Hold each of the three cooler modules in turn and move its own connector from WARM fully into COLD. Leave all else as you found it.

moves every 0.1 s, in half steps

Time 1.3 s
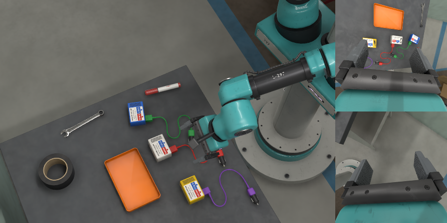C562 R482884581463579452411484543094 L520853413440580498464475590094

L500500500500500500460
R497504488497504500500 L510510507498498493460
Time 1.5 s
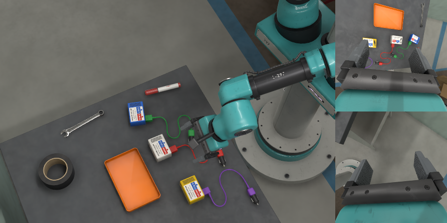C562 R482884581462579452411484543094 L520853413440580498464476590086

R493508470492510504500 L524524515496494482460
R487514448488516506500 L541544526492492471460
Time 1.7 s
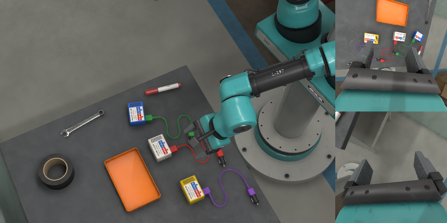C562 R481885577458577451414484548094 L523857416448585495460481590068

R481520428485522506500 L556560535484488461500
R477526413488526503500 L565572543475484456500
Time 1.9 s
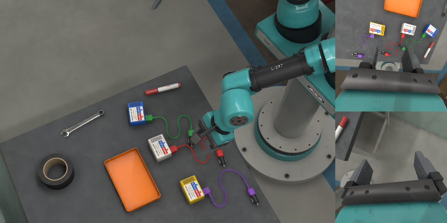C562 R478887568453573451419485556094 L530864420462591486454494588050

R477528403490528500500 L566578552467484458500
R481528401491526498500 L554578555464488465500
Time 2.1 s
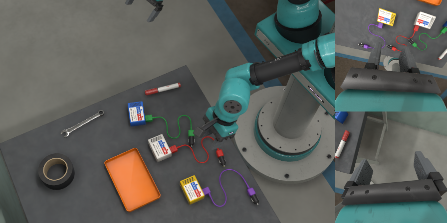C562 R476891557448572454425488565094 L537872426477593472449513585042

R483528405492524497500 L533570560461494476500
R486526402494522498500 L514568565456498485500
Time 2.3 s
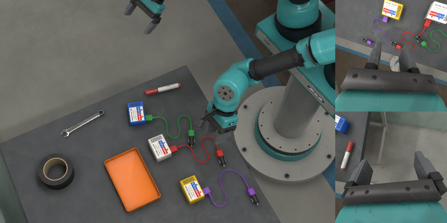C562 R474894547445571456431490572094 L540880432485589458450530581042

R487526393492524501500 L486566572455502496500
R489524394492524501500 L466560572460506507500
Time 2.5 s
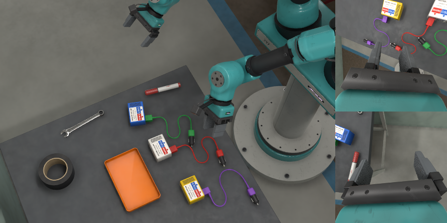C562 R473897535441570460438492578094 L538887440484581443451543576042

R491520411497522500500 L461544558469508514500
R496518432501522498500 L462532547477508520500
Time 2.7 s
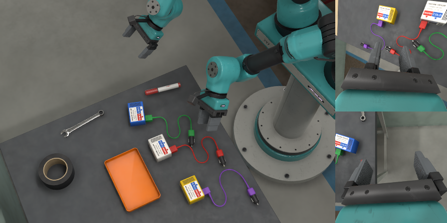C562 R472899526438570465445493583094 L534891446478573436450548572042

R498518436502520497500 L462528544482508521500
R498520429505522494500 L456530549484510525500
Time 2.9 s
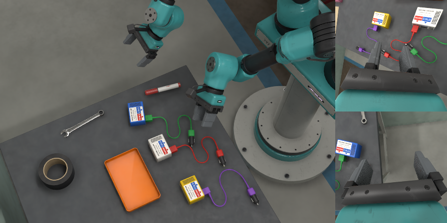C562 R472901519436571471452493587094 L530894451470566431448549570042

R498522419506524489500 L447532555488512533500
R501524411506524485500 L443532557490514540500
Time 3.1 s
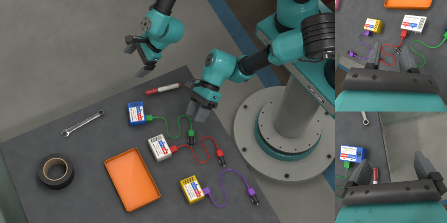C562 R472903510437575478460493591094 L524898458459559430445545571042

R504528408507526480500 L439532562495518544500
R506530402506526475500 L437534565501520548500
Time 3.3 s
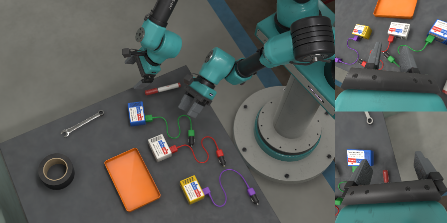C562 R472907500442580487469493595094 L517901465445549433443537574042

R508532399504524468500 L433534567509522552500
R510534400500520463500 L433534567513524552500
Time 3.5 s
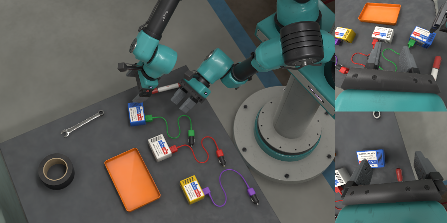C562 R473910489451587493476495597094 L510905472431540440444523579042

R508536409498516463500 L439530562517524550500
R505536434497514468500 L453524550517520540500
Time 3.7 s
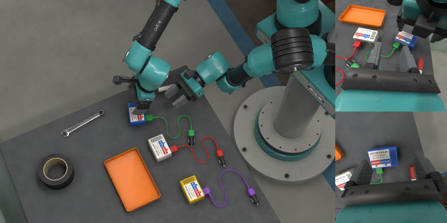C562 R474914479463593495481498598094 L504908479420530448448508585042

R500532463498510476500 L468514533512514527500
R495522486498504489500 L480508517506508512500
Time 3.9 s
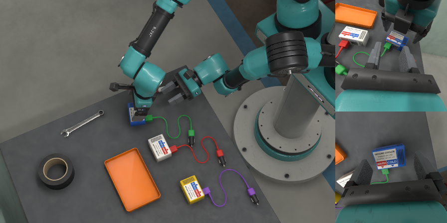C562 R474917476470595496484499599094 L501909482416526453451500587042

R497512498 L490504507
R499504502 L496502502
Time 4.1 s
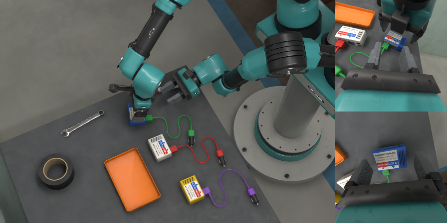C562 R474918476470595495484500599094 L500910483415526453452500588042

hold
hold
hold
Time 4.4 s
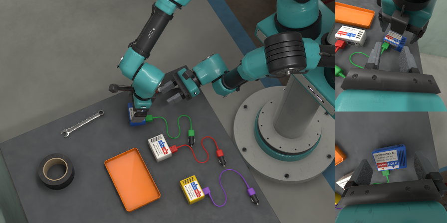C562 R474918476470595495484500599094 L500910483415526453452500588042

R492510494
R486520489
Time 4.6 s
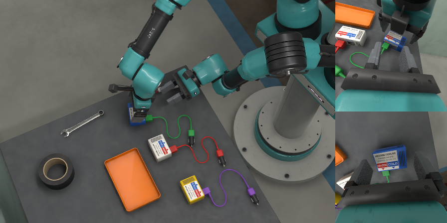C562 R473919476470595495484500599094 L500910483415526453452500588042

R484536491
R485544496
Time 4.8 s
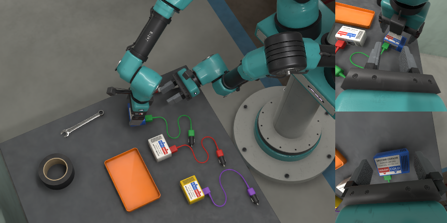C562 R471922475470595495485500599094 L500910483415526453452500588042

R488542499 L498500499
R491524498500500500475
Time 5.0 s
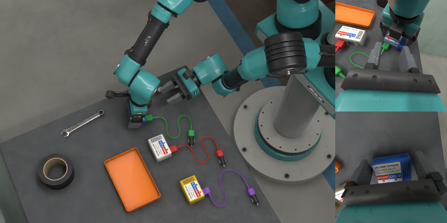C562 R470927475470595495485500599094 L500910483415526453452500588042

R496514499
hold
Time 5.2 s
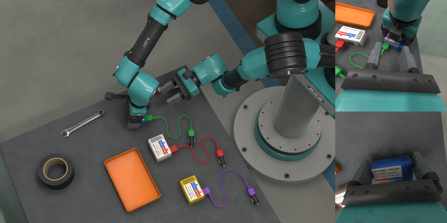C562 R469929474471595496484500599082 L500910483415526453452500588042

hold
hold
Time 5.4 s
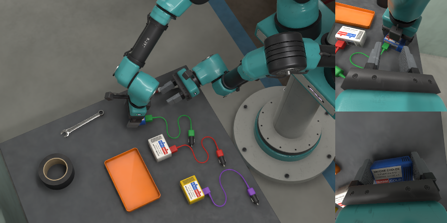C562 R469929474471595496484500599079 L500910483415526453452500588042

hold
R500496500500498500500
R501484498500492500500 L490504497
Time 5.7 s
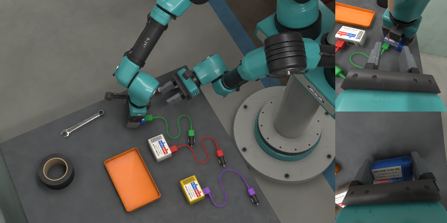C562 R469928474471595495484500599079 L500910483415526453452500588042

R500468497498484499500 L478506496
R500452497498470499500 L469510492
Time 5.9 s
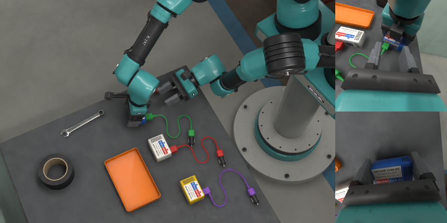C562 R469925474471595493478500598079 L498911482415526453452500588042

R501444498500462500500 L462512487
R501450498500464500500 L468512486
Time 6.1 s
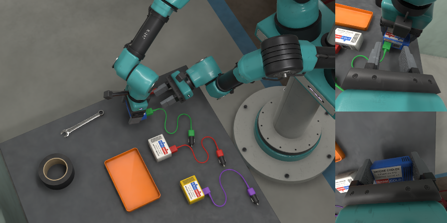C562 R469919474472595489464500593079 L494912481416526453452500587042

R500462500498472499500 L477506490
R500476500498484499500 L486504495
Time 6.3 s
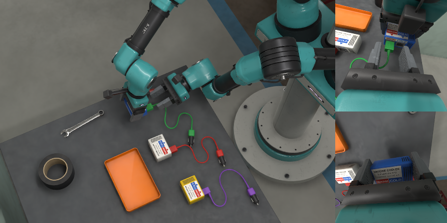C562 R469915474473595486454500589079 L491913480416526453452500587042

R500490500500492500500 L492502497
hold
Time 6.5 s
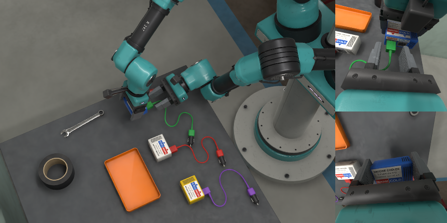C562 R470914474474595485451500587079 L490913479416526453452500587042

hold
hold
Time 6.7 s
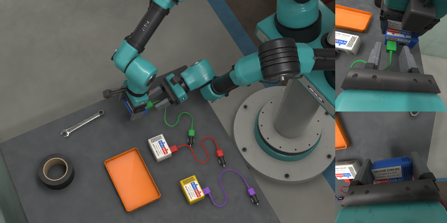C562 R469914474474595485451500587079 L490913479415526453452500588042

L488504493500498500500
L475506486500498500493
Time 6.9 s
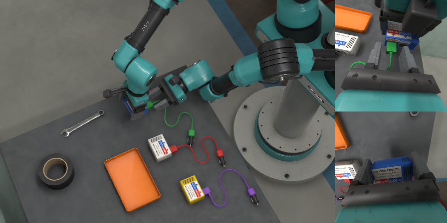C562 R469914474474595485451500587079 L488914478416526453451500587042

L475506486
L484504491
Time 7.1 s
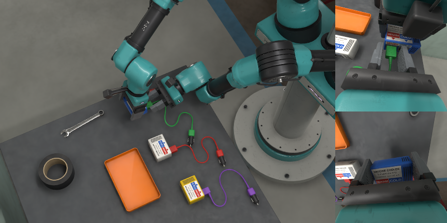C562 R469914474474595485451500587079 L486914477416526452451500587035

L492504497
hold
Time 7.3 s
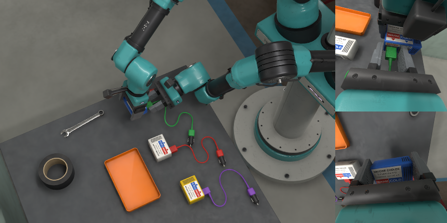C562 R469914474474595485451500587079 L485914477416526452451500587035

hold
L500500500498500499476
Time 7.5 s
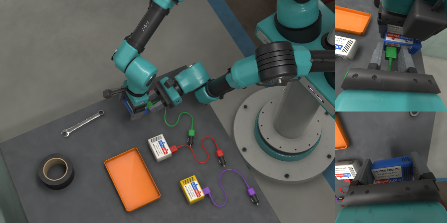C562 R469914474474595485451500587079 L485914477416526452451500587034

hold
hold
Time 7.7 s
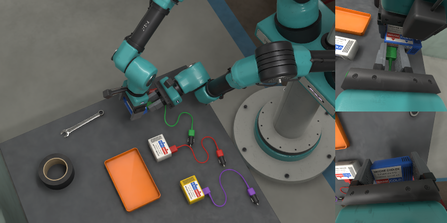C562 R469914474474595485451500587079 L485914477416526452451501587022

hold
hold
L508500503
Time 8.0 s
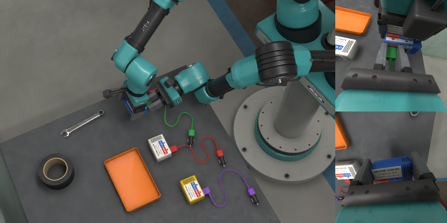C562 R469914474474595485451500587079 L485914477416526452451501587021

L517500508
L525500514
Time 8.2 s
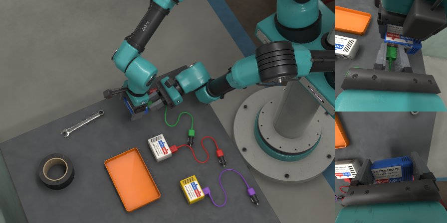C562 R470914474475596486451500587079 L486914477416526452451501587021

L528500519
L518500523
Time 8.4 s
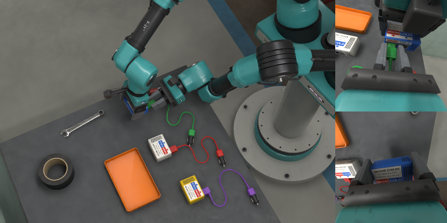C562 R470914474474595485451500587079 L489915479416526452451501587021

L499500524
L484500525
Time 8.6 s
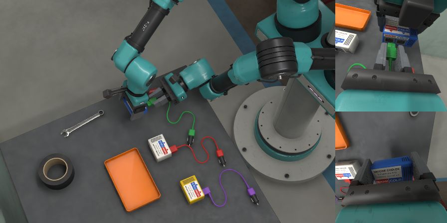C562 R469914474474595485451500587079 L489915481416526452451501587021

L478500523
L481500516
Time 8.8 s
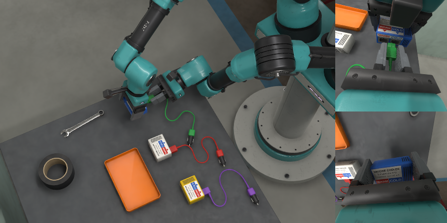C562 R469914474474595485451500587079 L487915484416526452451501587021

L488498506
hold
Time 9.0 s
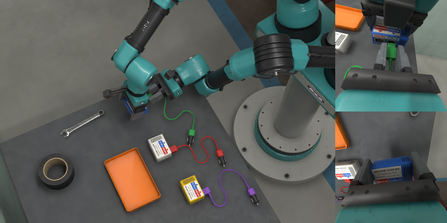C562 R469914474474595485451500587079 L485914485416526452451501587021

hold
hold
L497502498
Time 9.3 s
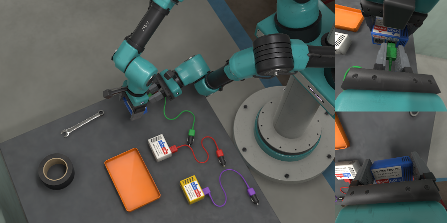C562 R469914474474595485451500587079 L485914485416526452451501587021

L495502496
L492502494
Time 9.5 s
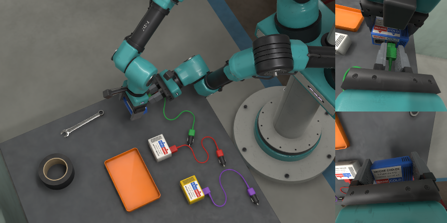C562 R469914474474595485451500587079 L484915484416526452451501587021

L486500492
L480500487
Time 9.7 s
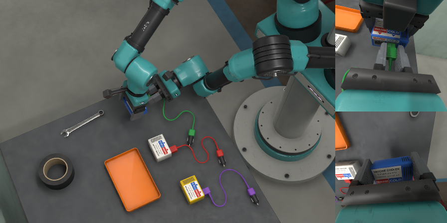C562 R469914474473595485451500587079 L483915484416526452451501587021

L475500484
L473500482
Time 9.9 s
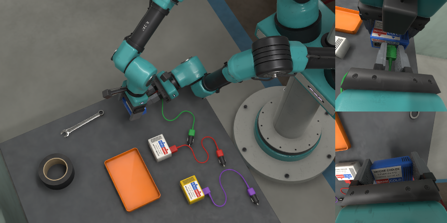C562 R468913473473595484451500587079 L482915483416526453451501587021

R508500503 L475500484
L490500493
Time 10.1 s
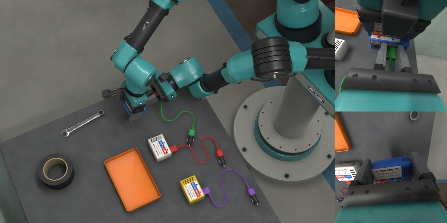C562 R468913473472595484451500587079 L480915482416526453451501587021

L503500500
L508500503
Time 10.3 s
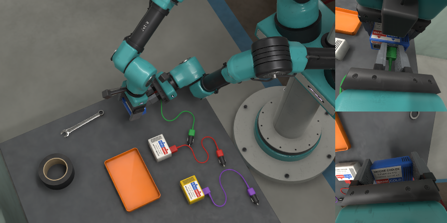C562 R469913473473595485451500587079 L481915482416526452451501587021

L509500504
hold
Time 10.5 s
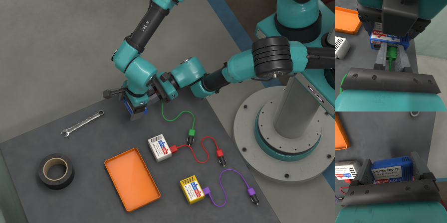C562 R470914474474595485451500587079 L482915483416526452451501587021

L503500502
hold
hold
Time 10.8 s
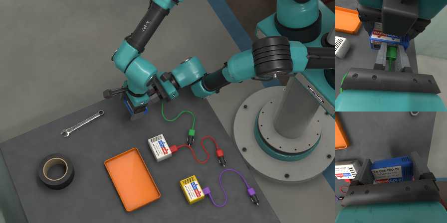C562 R470914474474595485451500587079 L482915483416526452451501587021

L503500502502500501510
L503500502502500501509
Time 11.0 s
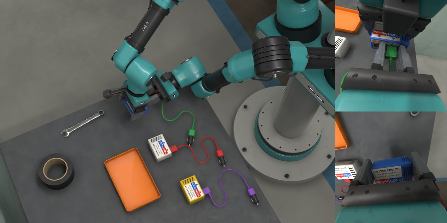C562 R469914474474595485451500587079 L482915483416526453451500587031

hold
hold
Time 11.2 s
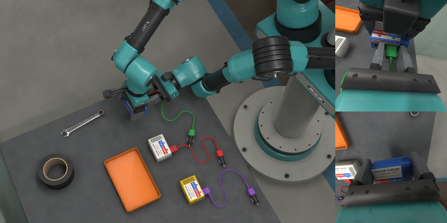C562 R469914474474595485451500587079 L482915483416526453451500587030

R500506500500504500500 L516496509498500499512
R500518500501508498500 L545486526
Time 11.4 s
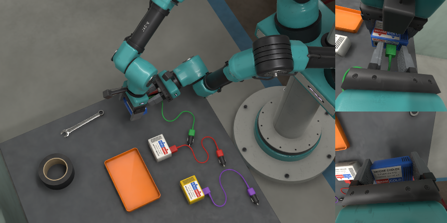C562 R469915474474595486453500588079 L485914484416526452451501587039

R500532503501518498500 L569482521
R499548504501534498500 L579484491
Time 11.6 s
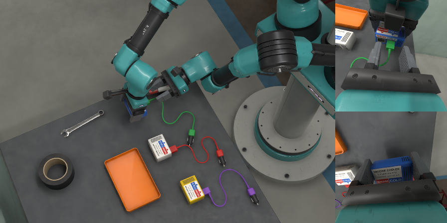C562 R469919474473596488461500592079 L493912486416526453451501587042

R500554503503540500500 L576490462
R499548502503538500500 L561496445
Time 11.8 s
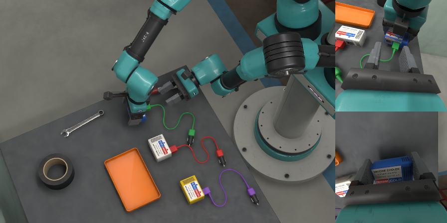C562 R469925474472596493475500597079 L501911481416526453451501587042

R499534502502528501500 L542500447
R500522500 L528500459
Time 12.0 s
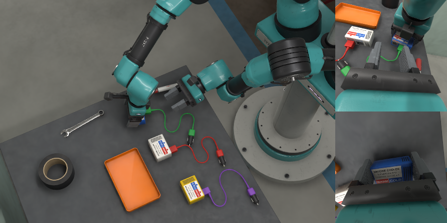C562 R469928475472596496484499599079 L505911476416526452451501587042

R500508500500502500515 L516500475
hold
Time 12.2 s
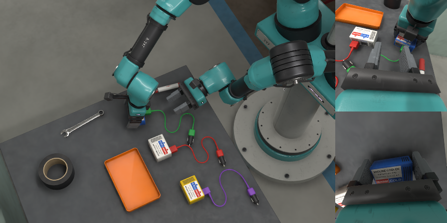C562 R469929475472596496484500599089 L506911474416526452451501587042

hold
hold
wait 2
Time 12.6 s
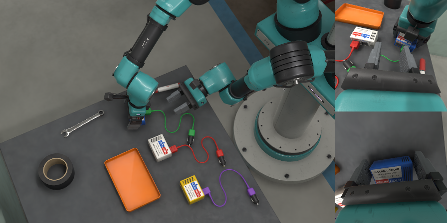C562 R469929474472596496484500599094 L506911474416526452451501587042

R507478500 L506500492502498501500
R514454501 L512502484502494501500
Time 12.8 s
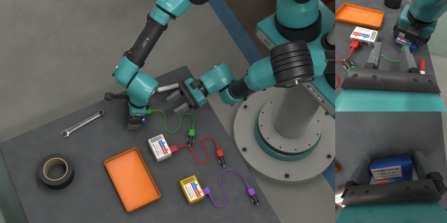C562 R470927475472596496484500599094 L507911473416526452450501587042

R524430498500494500500 L518502476500492500500
R534422488500488500500 L522502471499490502500
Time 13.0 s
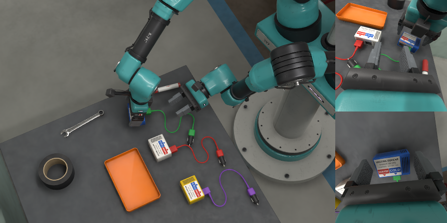C562 R472920475472596496482499598094 L509911471418526450448500585042

R549440454499484502500 L528502466499490502500
R565470423499482502500 L530504463499488502500
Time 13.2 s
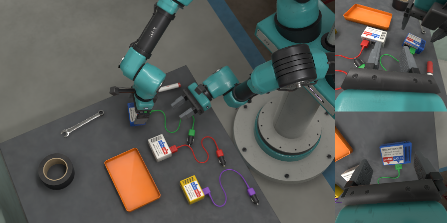C562 R477913470471596493477500597094 L512911467419525446445500583042

R571492405499482502500 L529502462499488502500
R568502406499482502500 L528502463499488502500
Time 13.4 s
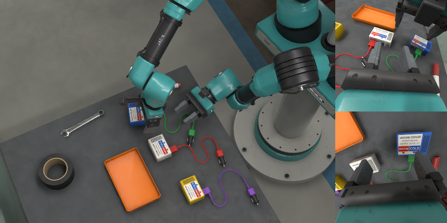C562 R485912460471595491470500595094 L515911463422524443441500581042

R559510414499484502500 L525502464499488502500
R549516424499486502500 L523502470499490502500
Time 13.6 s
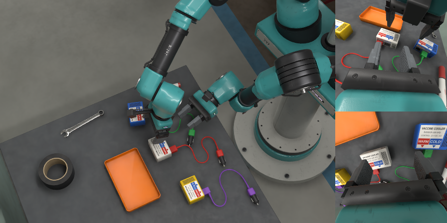C562 R492913451471595489464500593094 L517912459424524439438500578042

R529522447499488502500 L518502479500494500500
R512528471499492502500 L512502484500496500500
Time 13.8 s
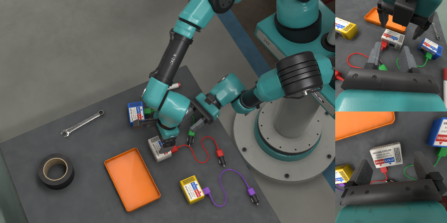C562 R495915444471595488460500591094 L520912456426523437436500577042

R498522489499496502500 L506500492
R496514495 L504500495500498500500
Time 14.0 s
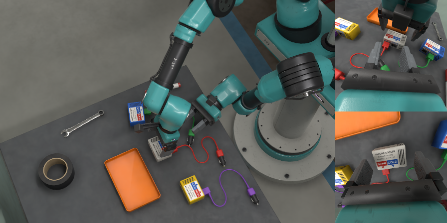C562 R495918443471595487458500591094 L520912455426523437435500576042

hold
hold
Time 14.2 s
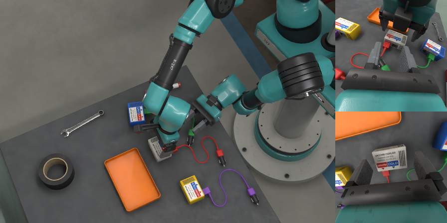C562 R495918442471595487458500591094 L521912455427523436435500576042

hold
R495508494
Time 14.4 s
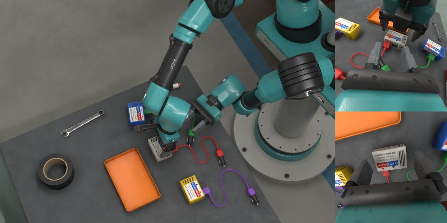C562 R495918442471595486458500591094 L521912455427523436435500576042

R490518487500498500500
R487536488
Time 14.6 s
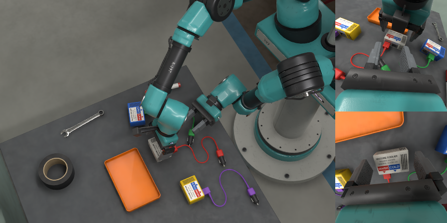C562 R494921441471595486457500590094 L521912455427523436435500576042

R484544491
R488542493
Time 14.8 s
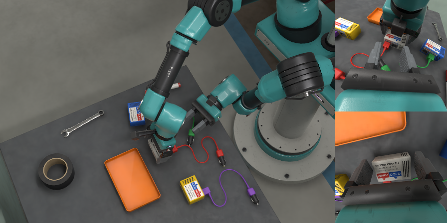C562 R492926440471595486457500590094 L521912455427523436435500576042

R492526497
R497512498
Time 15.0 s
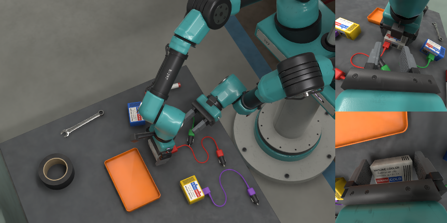C562 R491928440471595486457500590094 L521912455427523436435500576042

hold
R500500500
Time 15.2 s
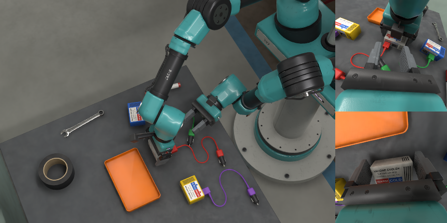C562 R491928440471595486457500590094 L521912455427523436435500576042

R500500500500500500475
hold
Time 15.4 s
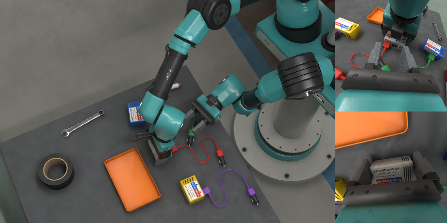C562 R491928440471595486457500590083 L521912455427523436435500576042

hold
hold
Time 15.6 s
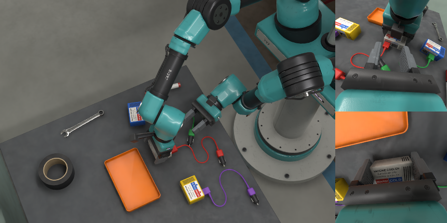C562 R491928440471595486457500590080 L521912455427523436435500576042

R500498500 L498500499
R500484500500494500500 L489500494
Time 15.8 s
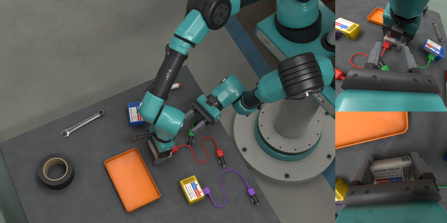C562 R491928440471595486457500590079 L520912455427523436435500576042

R500468500500486500500 L477500490
R501452498500476500500 L468502483
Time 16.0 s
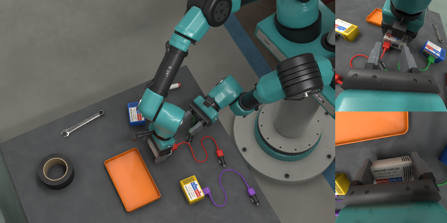C562 R491924440472595484451500587079 L517912454427523436435500576042

R502444497500470497500 L463504480
R501448498498472499500 L468504479500498500500
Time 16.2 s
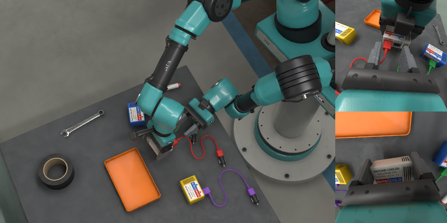C562 R491917439474595481441500581079 L513913451427523436434500575042

R500462500498478499500 L476504482
R500478500500486500500 L487504488
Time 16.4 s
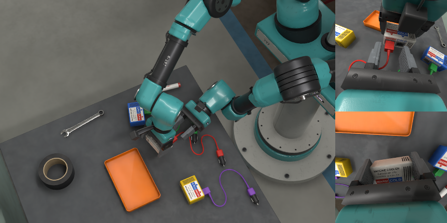C562 R491914439476595479435500576079 L511913449427523436434500575042

R500490500500494500500
R500496500500498500500
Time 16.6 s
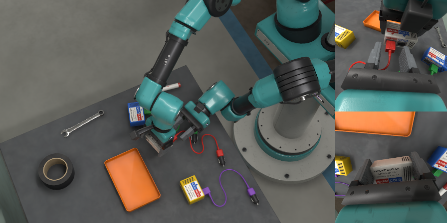C562 R492913439476595479434500575079 L511913449427523436434500575042

L500500500
hold
hold
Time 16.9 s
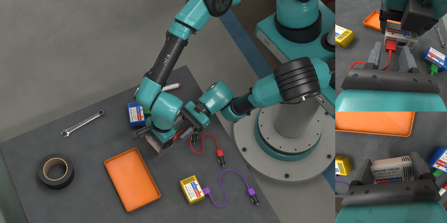C562 R491913439476595479434500575079 L510913449427523436434500575042

L488504489
L477506478500500500492
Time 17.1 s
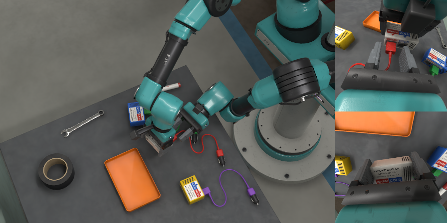C562 R491913439476595479434500575079 L509914447427523436434500575042

L478506479
L485504486
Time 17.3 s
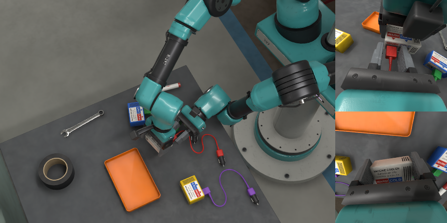C562 R492913439476595479434500575079 L507914445427523435434500575034

hold
L498502499501500498500
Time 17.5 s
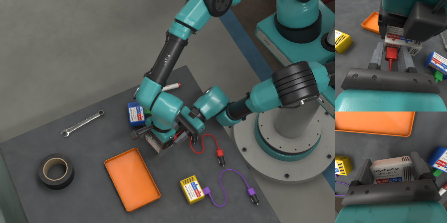C562 R492913439476595479434500575079 L506914445427523436434500575034

L500500500501500498477
hold
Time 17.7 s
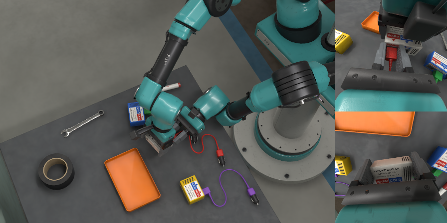C562 R492913439476595479434500575079 L506914445427524436434500575022

hold
R500500500
L502500501
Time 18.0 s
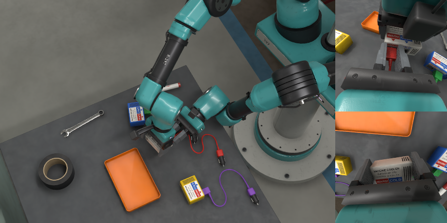C562 R492913439476595479434500575079 L506914445427524436434500575021

L507500508
L515500514
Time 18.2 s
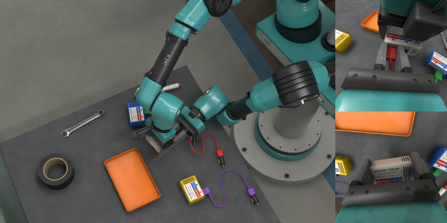C562 R492914439476595479434500575079 L506915445427524436434500575021

L520500520
L522500524
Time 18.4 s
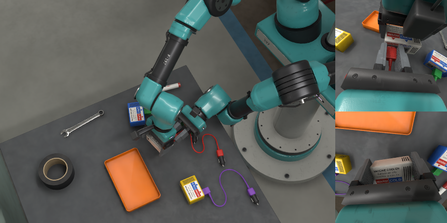C562 R492914440477595479433500575079 L508914446427524436434500575021

L512500527
L493500522
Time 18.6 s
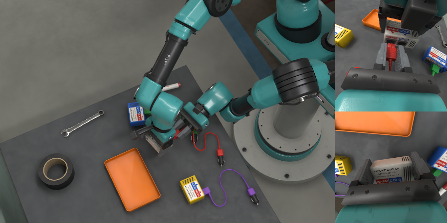C562 R492913439476595479434500575079 L510914449427524436434500575021

L480500520
L474500518
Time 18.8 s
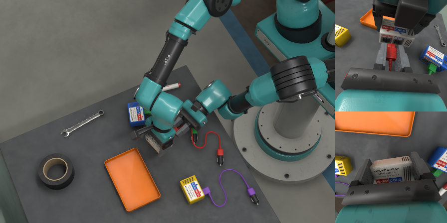C562 R491913439476595479434500575079 L508914452427524436434500575021

L479500512
L488500503
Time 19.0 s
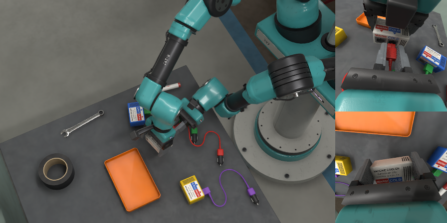C562 R491914439476595479434500575079 L505915453427524436434500575021

L494498498
L498500499
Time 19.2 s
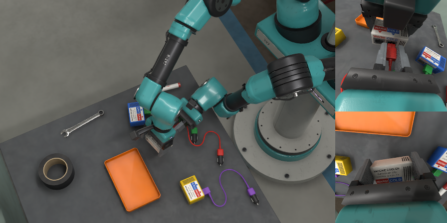C562 R492913439476595479434500575079 L504914453427524436434500575021

hold
hold
L500500497
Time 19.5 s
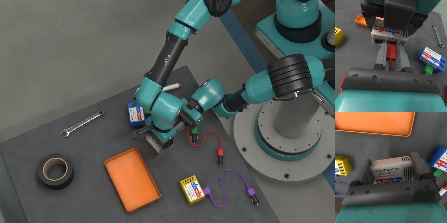C562 R492913439476595479434500575079 L504915453427524436434500575021

L496500495
L492500491
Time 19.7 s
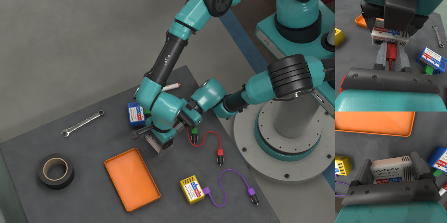C562 R492913439476595479434500575079 L504915452427524436434500575021

L487500488
L482500484
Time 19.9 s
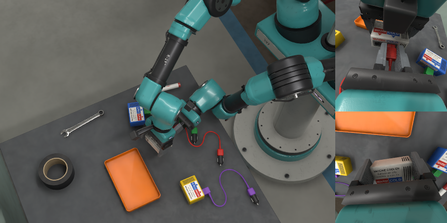C562 R491913439475594478434500575079 L502915451427524436434500575021

L477500480
L478500479
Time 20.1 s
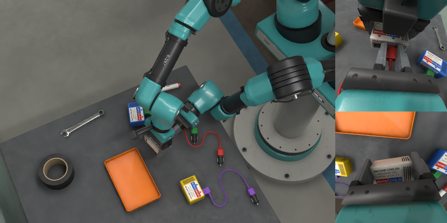C562 R490913439475594477434500575079 L501915450427524436434500575021

L480500480
L491500488
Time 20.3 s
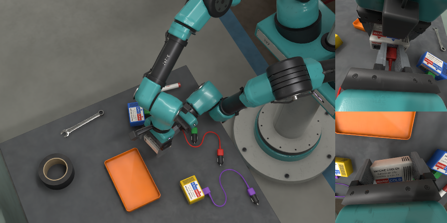C562 R490913438475594477434500575079 L500915449427524436434500575021

L503500500
L506500505
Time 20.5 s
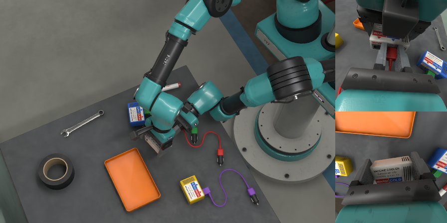C562 R491913439476595478434500575079 L501915450427524436434500575021

L508500506
hold
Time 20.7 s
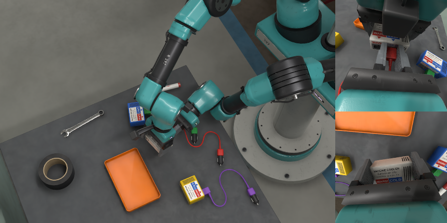C562 R492914439476595479434500575079 L502915450427524436434500575021

L503500502
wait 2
L503500502500500500510
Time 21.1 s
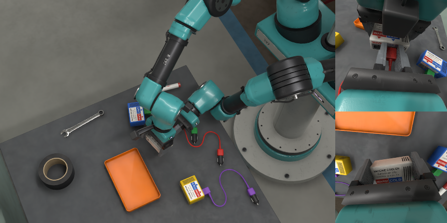C562 R492914439476595479434500575079 L502915450427524436434500575021

L503500502500500500509
L502500501
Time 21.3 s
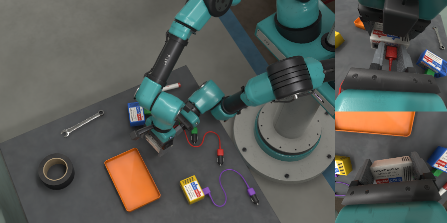C562 R492913439476595479434500575079 L502915450427524436434500575030

hold
R500506500500502500500 L513496512500500500512
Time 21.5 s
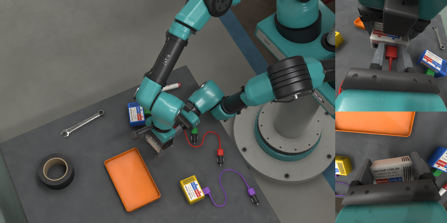C562 R492914439476595479434500575079 L502915450427524436434500575030

R500518500500506500500 L539488534
R499532502501514498500 L562482531500498500500
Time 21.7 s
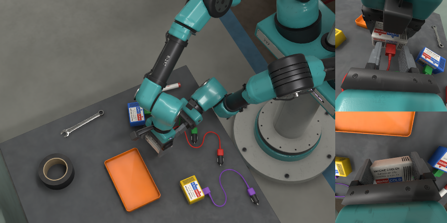C562 R491915439476595479436500576079 L506913454427524436434500575042

R500546503501526498500 L576484499500492500500
R500552503503532500500 L577490460500488500500
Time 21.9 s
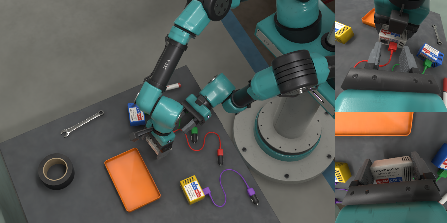C562 R491920439475595482443501582079 L514912454429524434432500573042

R499548502503530500500 L573496429500488500500
R499538502502522501500 L564500418500488500500
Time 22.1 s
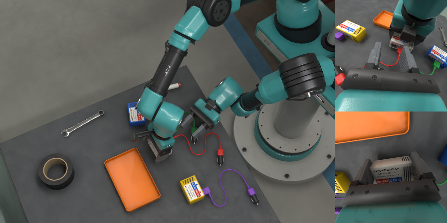C562 R491926440473595486453500588079 L522911447432524431429500570042

R500520500 L554502428500490500500
R502508501500502500515 L542500444498492499500
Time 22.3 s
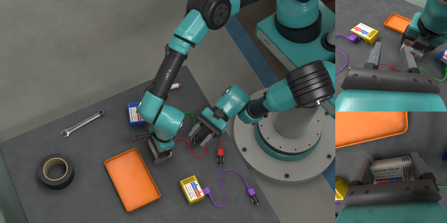C562 R491928440472595487457500590079 L528911439434524429426500568042

L530500457498494499500
L516500475500496500500
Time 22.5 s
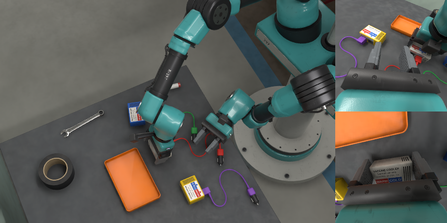C562 R491929440472595487457500590088 L531911434436524427425501566042

L507500490
hold
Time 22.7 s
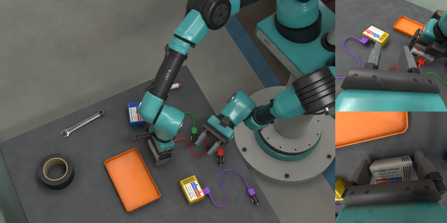C562 R491929440472595487457500590094 L532911433436524427425501566042

hold
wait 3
R502488501 L508502486496494485540
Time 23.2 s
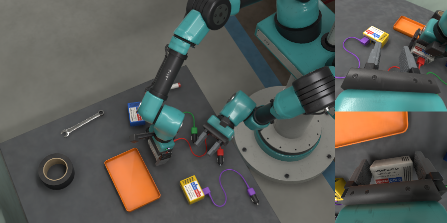C562 R491929440472595487457500590094 L532911433437524427424501565042

R506476502 L514504471495486466540
R510460507499496504500 L522506457497482450540
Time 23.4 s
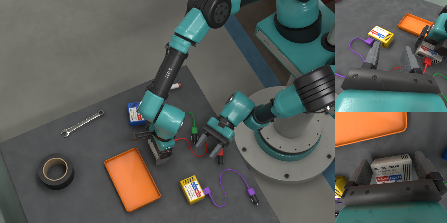C562 R492926440472595487457500590094 L534912430443530423422511562053

R508452513497488510460 L531508446498480439540
R500446523496474522460 L535508439507480433532
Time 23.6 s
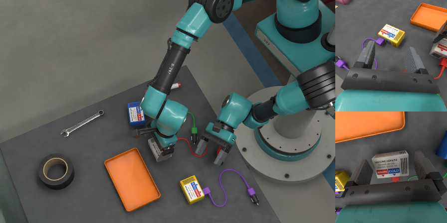C562 R493921441469594485453499588091 L537913424457540419422530556071

R494448531497466530460 L535508436516480435500
R501452538500462537460 L536508435526482442500
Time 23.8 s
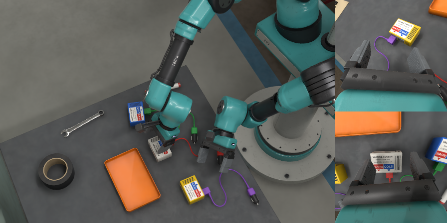C562 R492915445461590479443494582073 L541914417474553419428545552089

R509462544500462540460 L533508435534486448500
R516472545503466540468 L521506441539490462500
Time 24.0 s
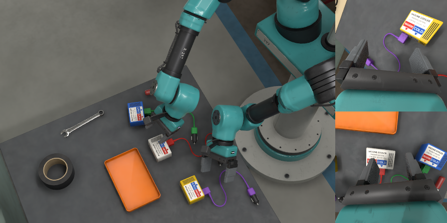C562 R493911450451583472433484572055 L545915410491566426435552555094

R522482541505470536500 L509504447538494476500
R526486539508472536500 L491500458538500486500
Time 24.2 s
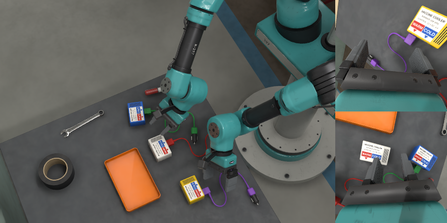C562 R496909454444576467427474564037 L546915404499577436438550561094

R528486536510474537500 L466496479538508496500
R533488532510472540500 L449494495539514502500
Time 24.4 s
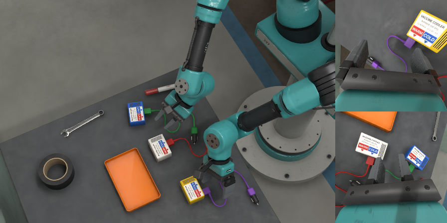C562 R499907458437569464426462555032 L542915401499585448441542569094

R543488522510472543500 L437494508538520509500
R554488508513470550500 L428494516540526517500
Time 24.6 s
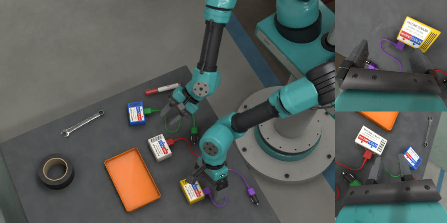C562 R504906461432560459427448545032 L535914402493592461445529578094

R557488490513470552500 L432502517534526521500
R558492476515472554500 L442510511527522520500
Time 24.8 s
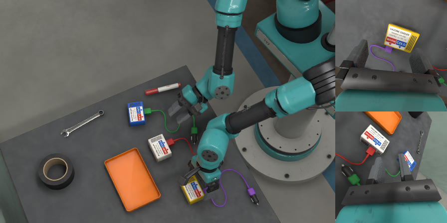C562 R510905461427549453434433533032 L528914404483595475452514586094

R555496466517476555500 L464518505520516517500
R554496461518476556500 L482520501513510512500
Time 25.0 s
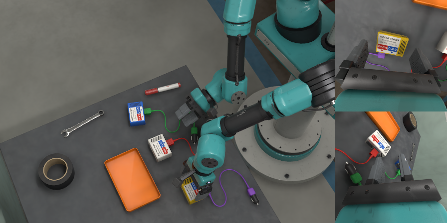C562 R516904457423537448446419523032 L523916405475596484457504590094

R553496459517478558500 L493516500
R553496459517482558500 L497508500502502501500
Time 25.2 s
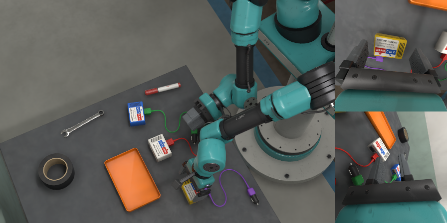C562 R522904453421524443463408513032 L522918405473595487458500591094

R548496463516486552500
R540498467512488547500
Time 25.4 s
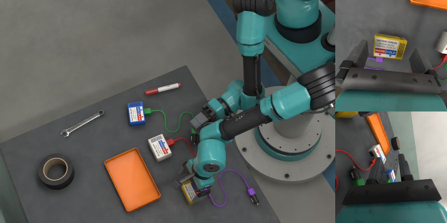C562 R527903449421512440481402505032 L522918405472595487459500591094

R529498474508492536500
R520498483505496524500
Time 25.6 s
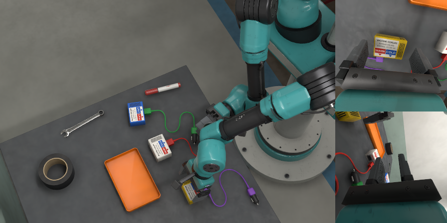C562 R530903446422503437495400501032 L522918405473595487459500591094

R513500490503498512500
R506502495
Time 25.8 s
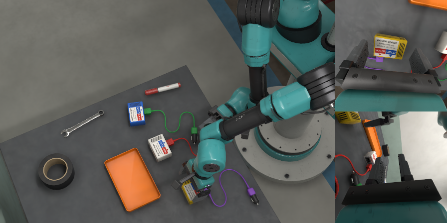C562 R532903444423500436500400500032 L522918405473595487458500591094

hold
hold
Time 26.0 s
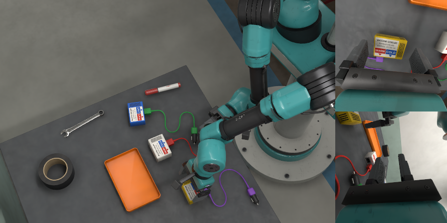C562 R532903444423500436500400500032 L522918405473595487458500591094

hold
R515502474
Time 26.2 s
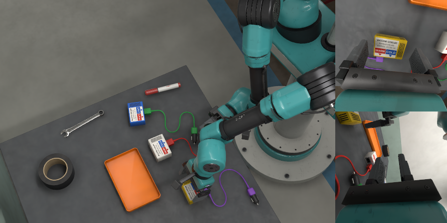C562 R532903444423500437500400500032 L522918405473595487458500591094

R529506444 L500504500
R539508424 L495516496
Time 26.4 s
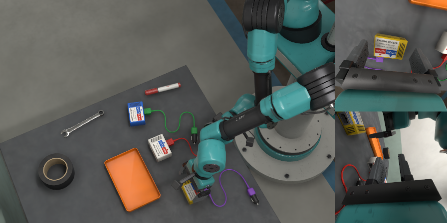C562 R536904436423500436500400500032 L522919404473595487458500591094

R543508415 L491530496
R547508410 L489542492
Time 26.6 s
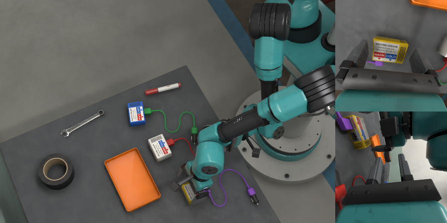C562 R541905426423500437500400500032 L521923404473595487459500591094

R545508414 L486546492
R535506429 L489540494
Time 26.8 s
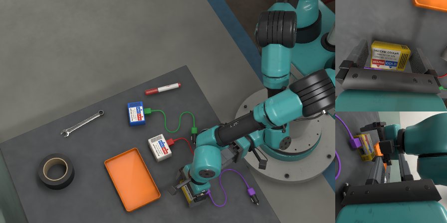C562 R546905417423500437500400500032 L520928403473595487458500591094

R527504450 L492524497
R515502474 L497512498
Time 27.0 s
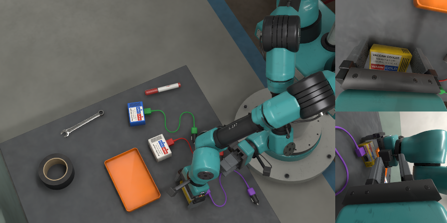C562 R548906413423500437500400500032 L519930403473595487459500591094

hold
R500500500
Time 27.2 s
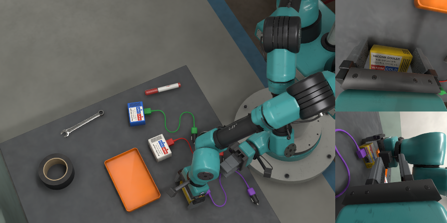C562 R548906412423500437500400500032 L519930403473595487458500591094

L499500502500502500475
hold
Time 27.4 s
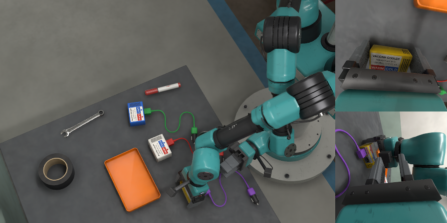C562 R549906412423500436500400500032 L519930403472595487459500591083

L500500500
hold
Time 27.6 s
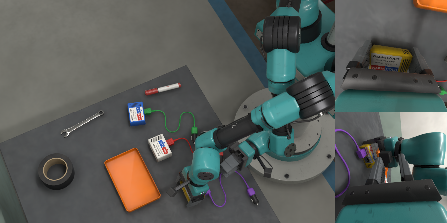C562 R549906412423500436500400500032 L519930403472595487459500591080

R498500499 L500496500
R492500494 L500476500
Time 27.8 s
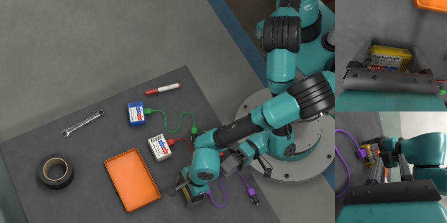C562 R548906412423500436500400500032 L519930403473595488459500591080

R486500489 L500450500
R479500484 L500428500
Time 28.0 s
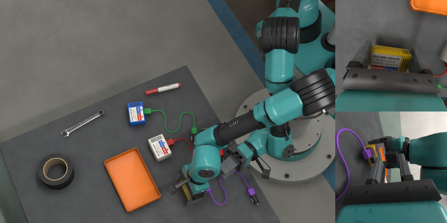C562 R546906411423500436500400500032 L519923403472595487459500591079

R476500479 L502418501
R477500480 L500422500
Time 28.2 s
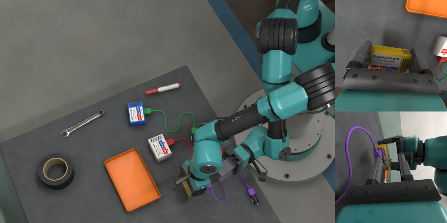C562 R544906408423500436500400500032 L519914403472595487459500591079

R484500488 L500442500
R490500493 L500468500
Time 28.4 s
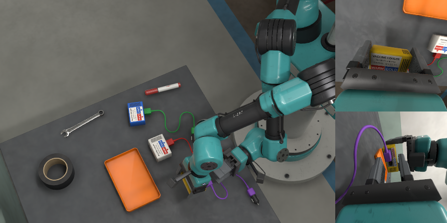C562 R542906407423500436500400500032 L519909403472595487459500591079

L500486500
R498502499 L500496500
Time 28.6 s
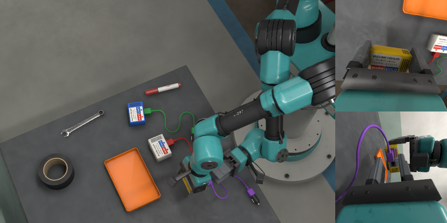C562 R542906407423500436500400500032 L519908403472595487459500591079

hold
hold
hold
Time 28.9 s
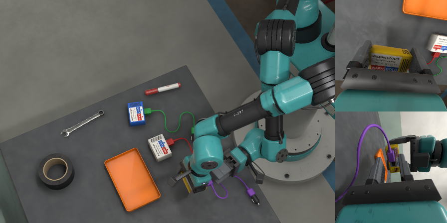C562 R542906407423500436500400500032 L519908403472595487459500591079

R485500484
R473500470500500497492
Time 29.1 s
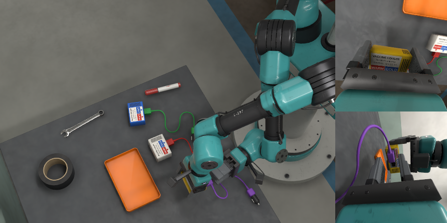C562 R541906406423500436500400500032 L519908403472595487459500591079

R472500471
R482498481 L500498500
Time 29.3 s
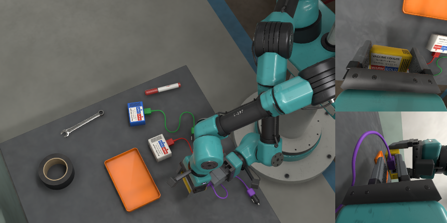C562 R537906402423501437499400500024 L519908403472595487459500591079

R489498492
R497500498
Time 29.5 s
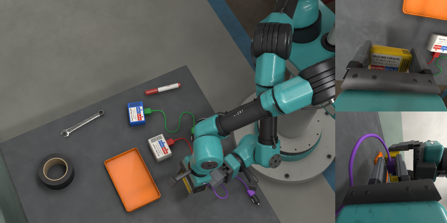C562 R536906401423501436499400500024 L519908403472595487459500591079

hold
R500500500500500500482
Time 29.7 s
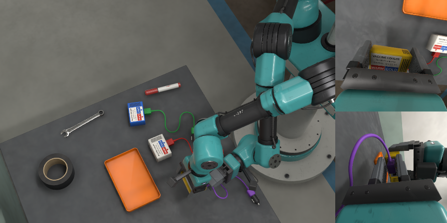C562 R536906401423501436499400500024 L519908403472595487459500591079

hold
hold
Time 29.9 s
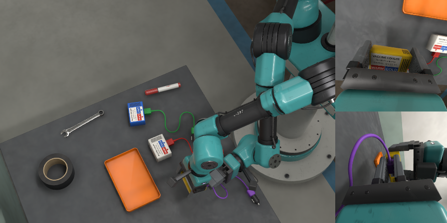C562 R536906401423501436499400500014 L519908403472595487459500591079

hold
R502500501
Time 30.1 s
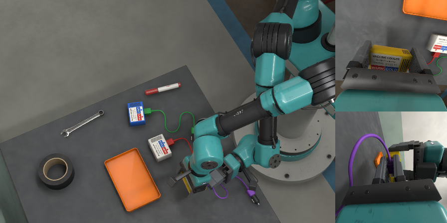C562 R536906401423501436499400500013 L519908403472595487459500591079

R509500504
R517500508
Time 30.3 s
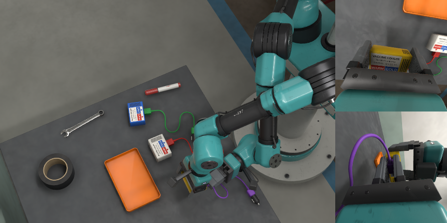C562 R537906401423501436499400500013 L519908403473596488459500591079

R526500512
R531500516
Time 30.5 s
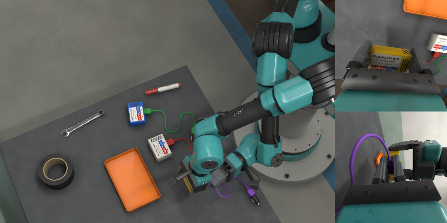C562 R539906403423501436499400500013 L519908403473595487459500591079

R522500521
R502500524
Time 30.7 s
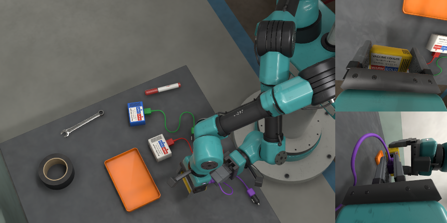C562 R541906405423501436499400500013 L519908403472595487459500591079

R486500525
R480500523
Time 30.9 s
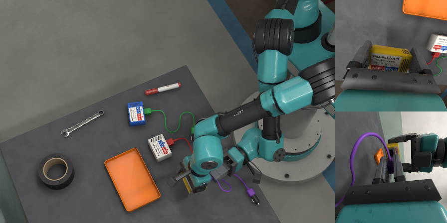C562 R539906408423501436499400500013 L519908403472595487459500591079

R481500516
R488500506
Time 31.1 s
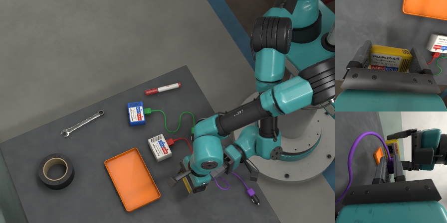C562 R537906409423501436499400500013 L519908403472595487459500591079

hold
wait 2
R497500500
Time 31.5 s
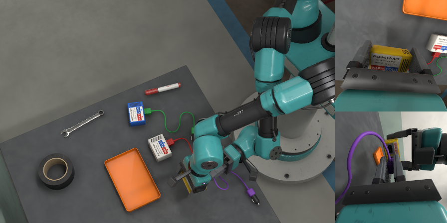C562 R537906409423501436499400500013 L519908403472595487459500591079

R494500498
R489500494
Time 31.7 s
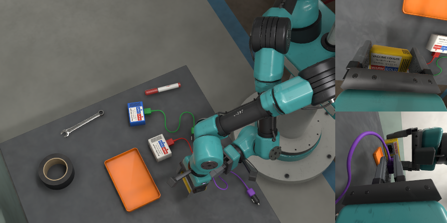C562 R536906409423501436499400500013 L519908403472595487459500591079

R485500494
R479500492
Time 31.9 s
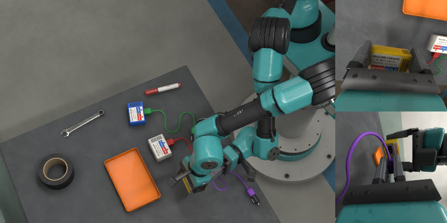C562 R535906408423501436499400500013 L519908403472595487459500591079

R472500487
R472500487 L504500501501500498500
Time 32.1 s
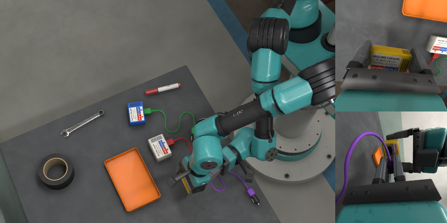C562 R533906407423501436499400500013 L518907402471595487459500591079

R474500488
R486500495
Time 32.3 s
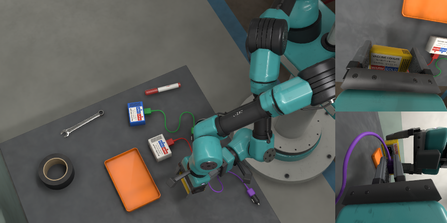C562 R532906407423500436500400500013 L518907402471595487459500591079

R502500501
R508498503
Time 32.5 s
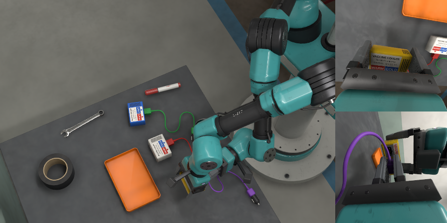C562 R532906407423501436499400500013 L518908402472595487459500591079

R509500504
L502500501
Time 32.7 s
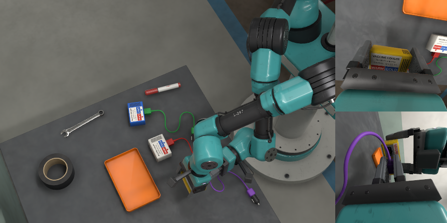C562 R533906407423501436499400500013 L519908403473595488459500591079

hold
hold
R504500501500500500510
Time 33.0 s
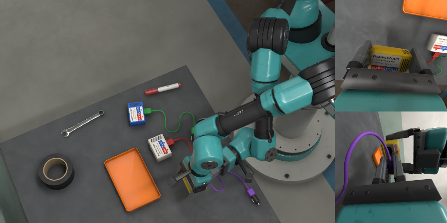C562 R533906408423501436499400500013 L519908403473595488459500591079

R504500501500500500507
hold
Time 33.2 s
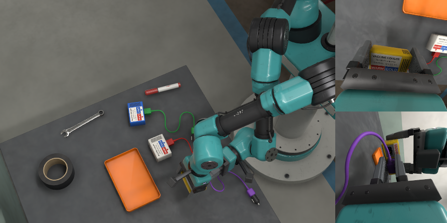C562 R534906408423501436499400500023 L519908403472595488459500591079

hold
R511500508500500500509
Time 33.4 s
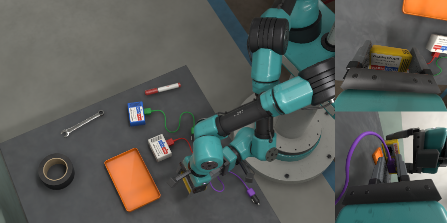C562 R534906408423501436499400500023 L519908403472595488459500591079

R531500526
R542504534 L500508500
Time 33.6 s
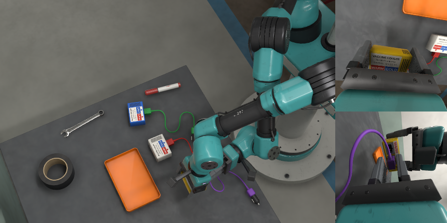C562 R537906410423501436499400500030 L519908403472595488459500591079

R536514532 L500526500
R526522529 L500550500
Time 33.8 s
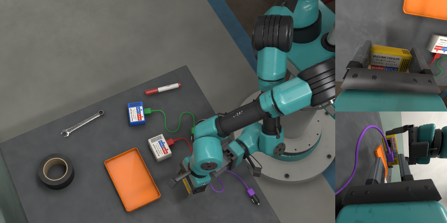C562 R541907414423501436499400500032 L519910403472595488459500591079

R519522534 L500572500
R506516535 L500580500
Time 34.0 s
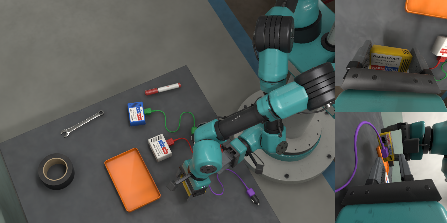C562 R543910417423501436499400500032 L519918403473595488459500591079

R493508530 L500574500
R488504523 L500554500
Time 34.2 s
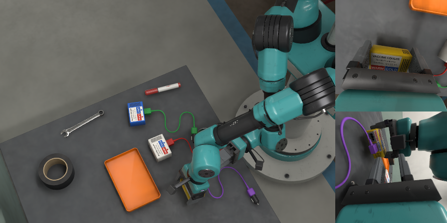C562 R542911421423501436499400500032 L519926403472595488459500591079

R490500517 L500530500
R492500511 L500512500499500502515
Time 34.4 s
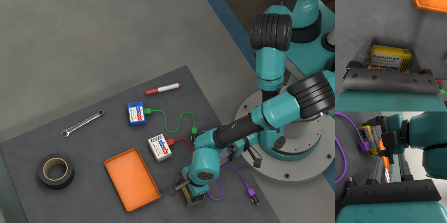C562 R541911423423501436499400500032 L519930403472595488459500591079

hold
hold
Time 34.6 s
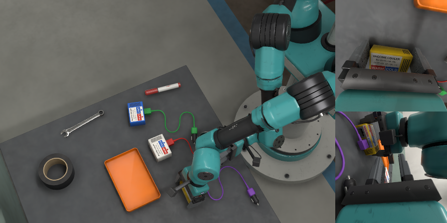C562 R541911423423501436499400500032 L519931403472595487459500591093

hold
hold
hold
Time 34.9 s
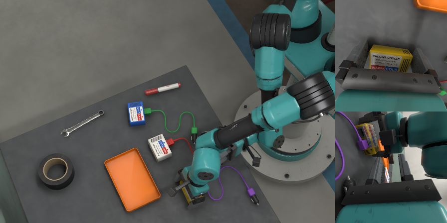C562 R541911423423501436499400500032 L519930403472595487459500591094

R508492506500500500540 L505478504
R515484514500500500540 L511454506
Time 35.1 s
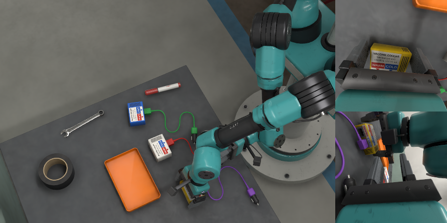C562 R542910424423501436499400500042 L520927403472595487459500591094

R523476520500500500540 L517432508
R526472522500500500540 L521422508
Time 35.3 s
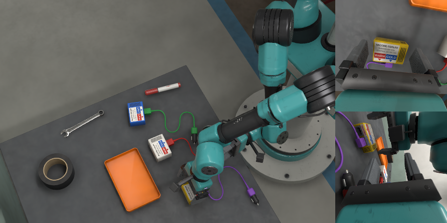C562 R544907427423501436499400500060 L521920404472595487459500591094

R529468522499500502538 L520414510
R528470523 L520416510
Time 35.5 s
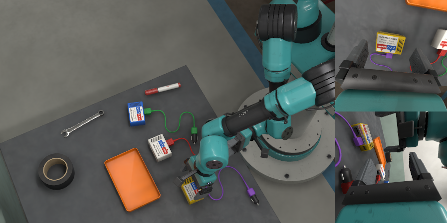C562 R548904429423500436500400500078 L524910405472595487459500591094

R521478518 L517436508501500498500
R516482512 L512454504
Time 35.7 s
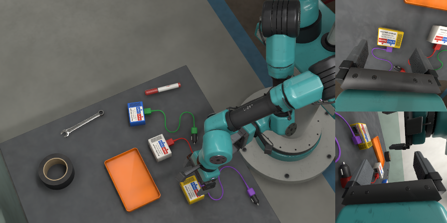C562 R550901431423500436499400500094 L525903406472595487459500591094

R506494505 L503480502
L502492501
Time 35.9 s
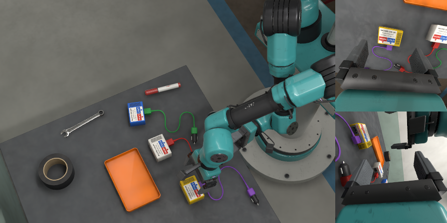C562 R550901431423500436500400500094 L526902406472595487459500591094

L500500500
hold
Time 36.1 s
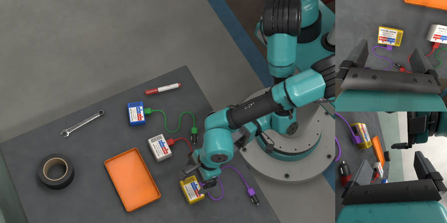C562 R550901431423500436500400500094 L526902406472595487459500591094

hold
hold
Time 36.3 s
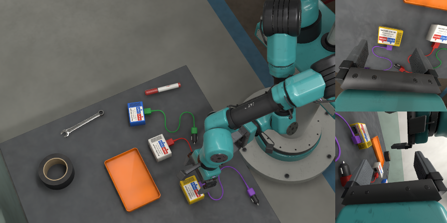C562 R550901431423500436500400500094 L526902406472595487459500591094

hold
hold
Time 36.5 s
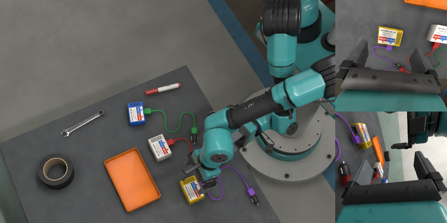C562 R550901431423500436500400500094 L526902406472595487459500591094

hold
hold
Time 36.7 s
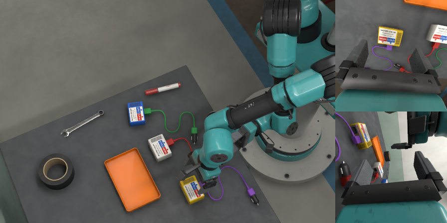C562 R550901431423500436500400500094 L526902406472595487459500591094

done
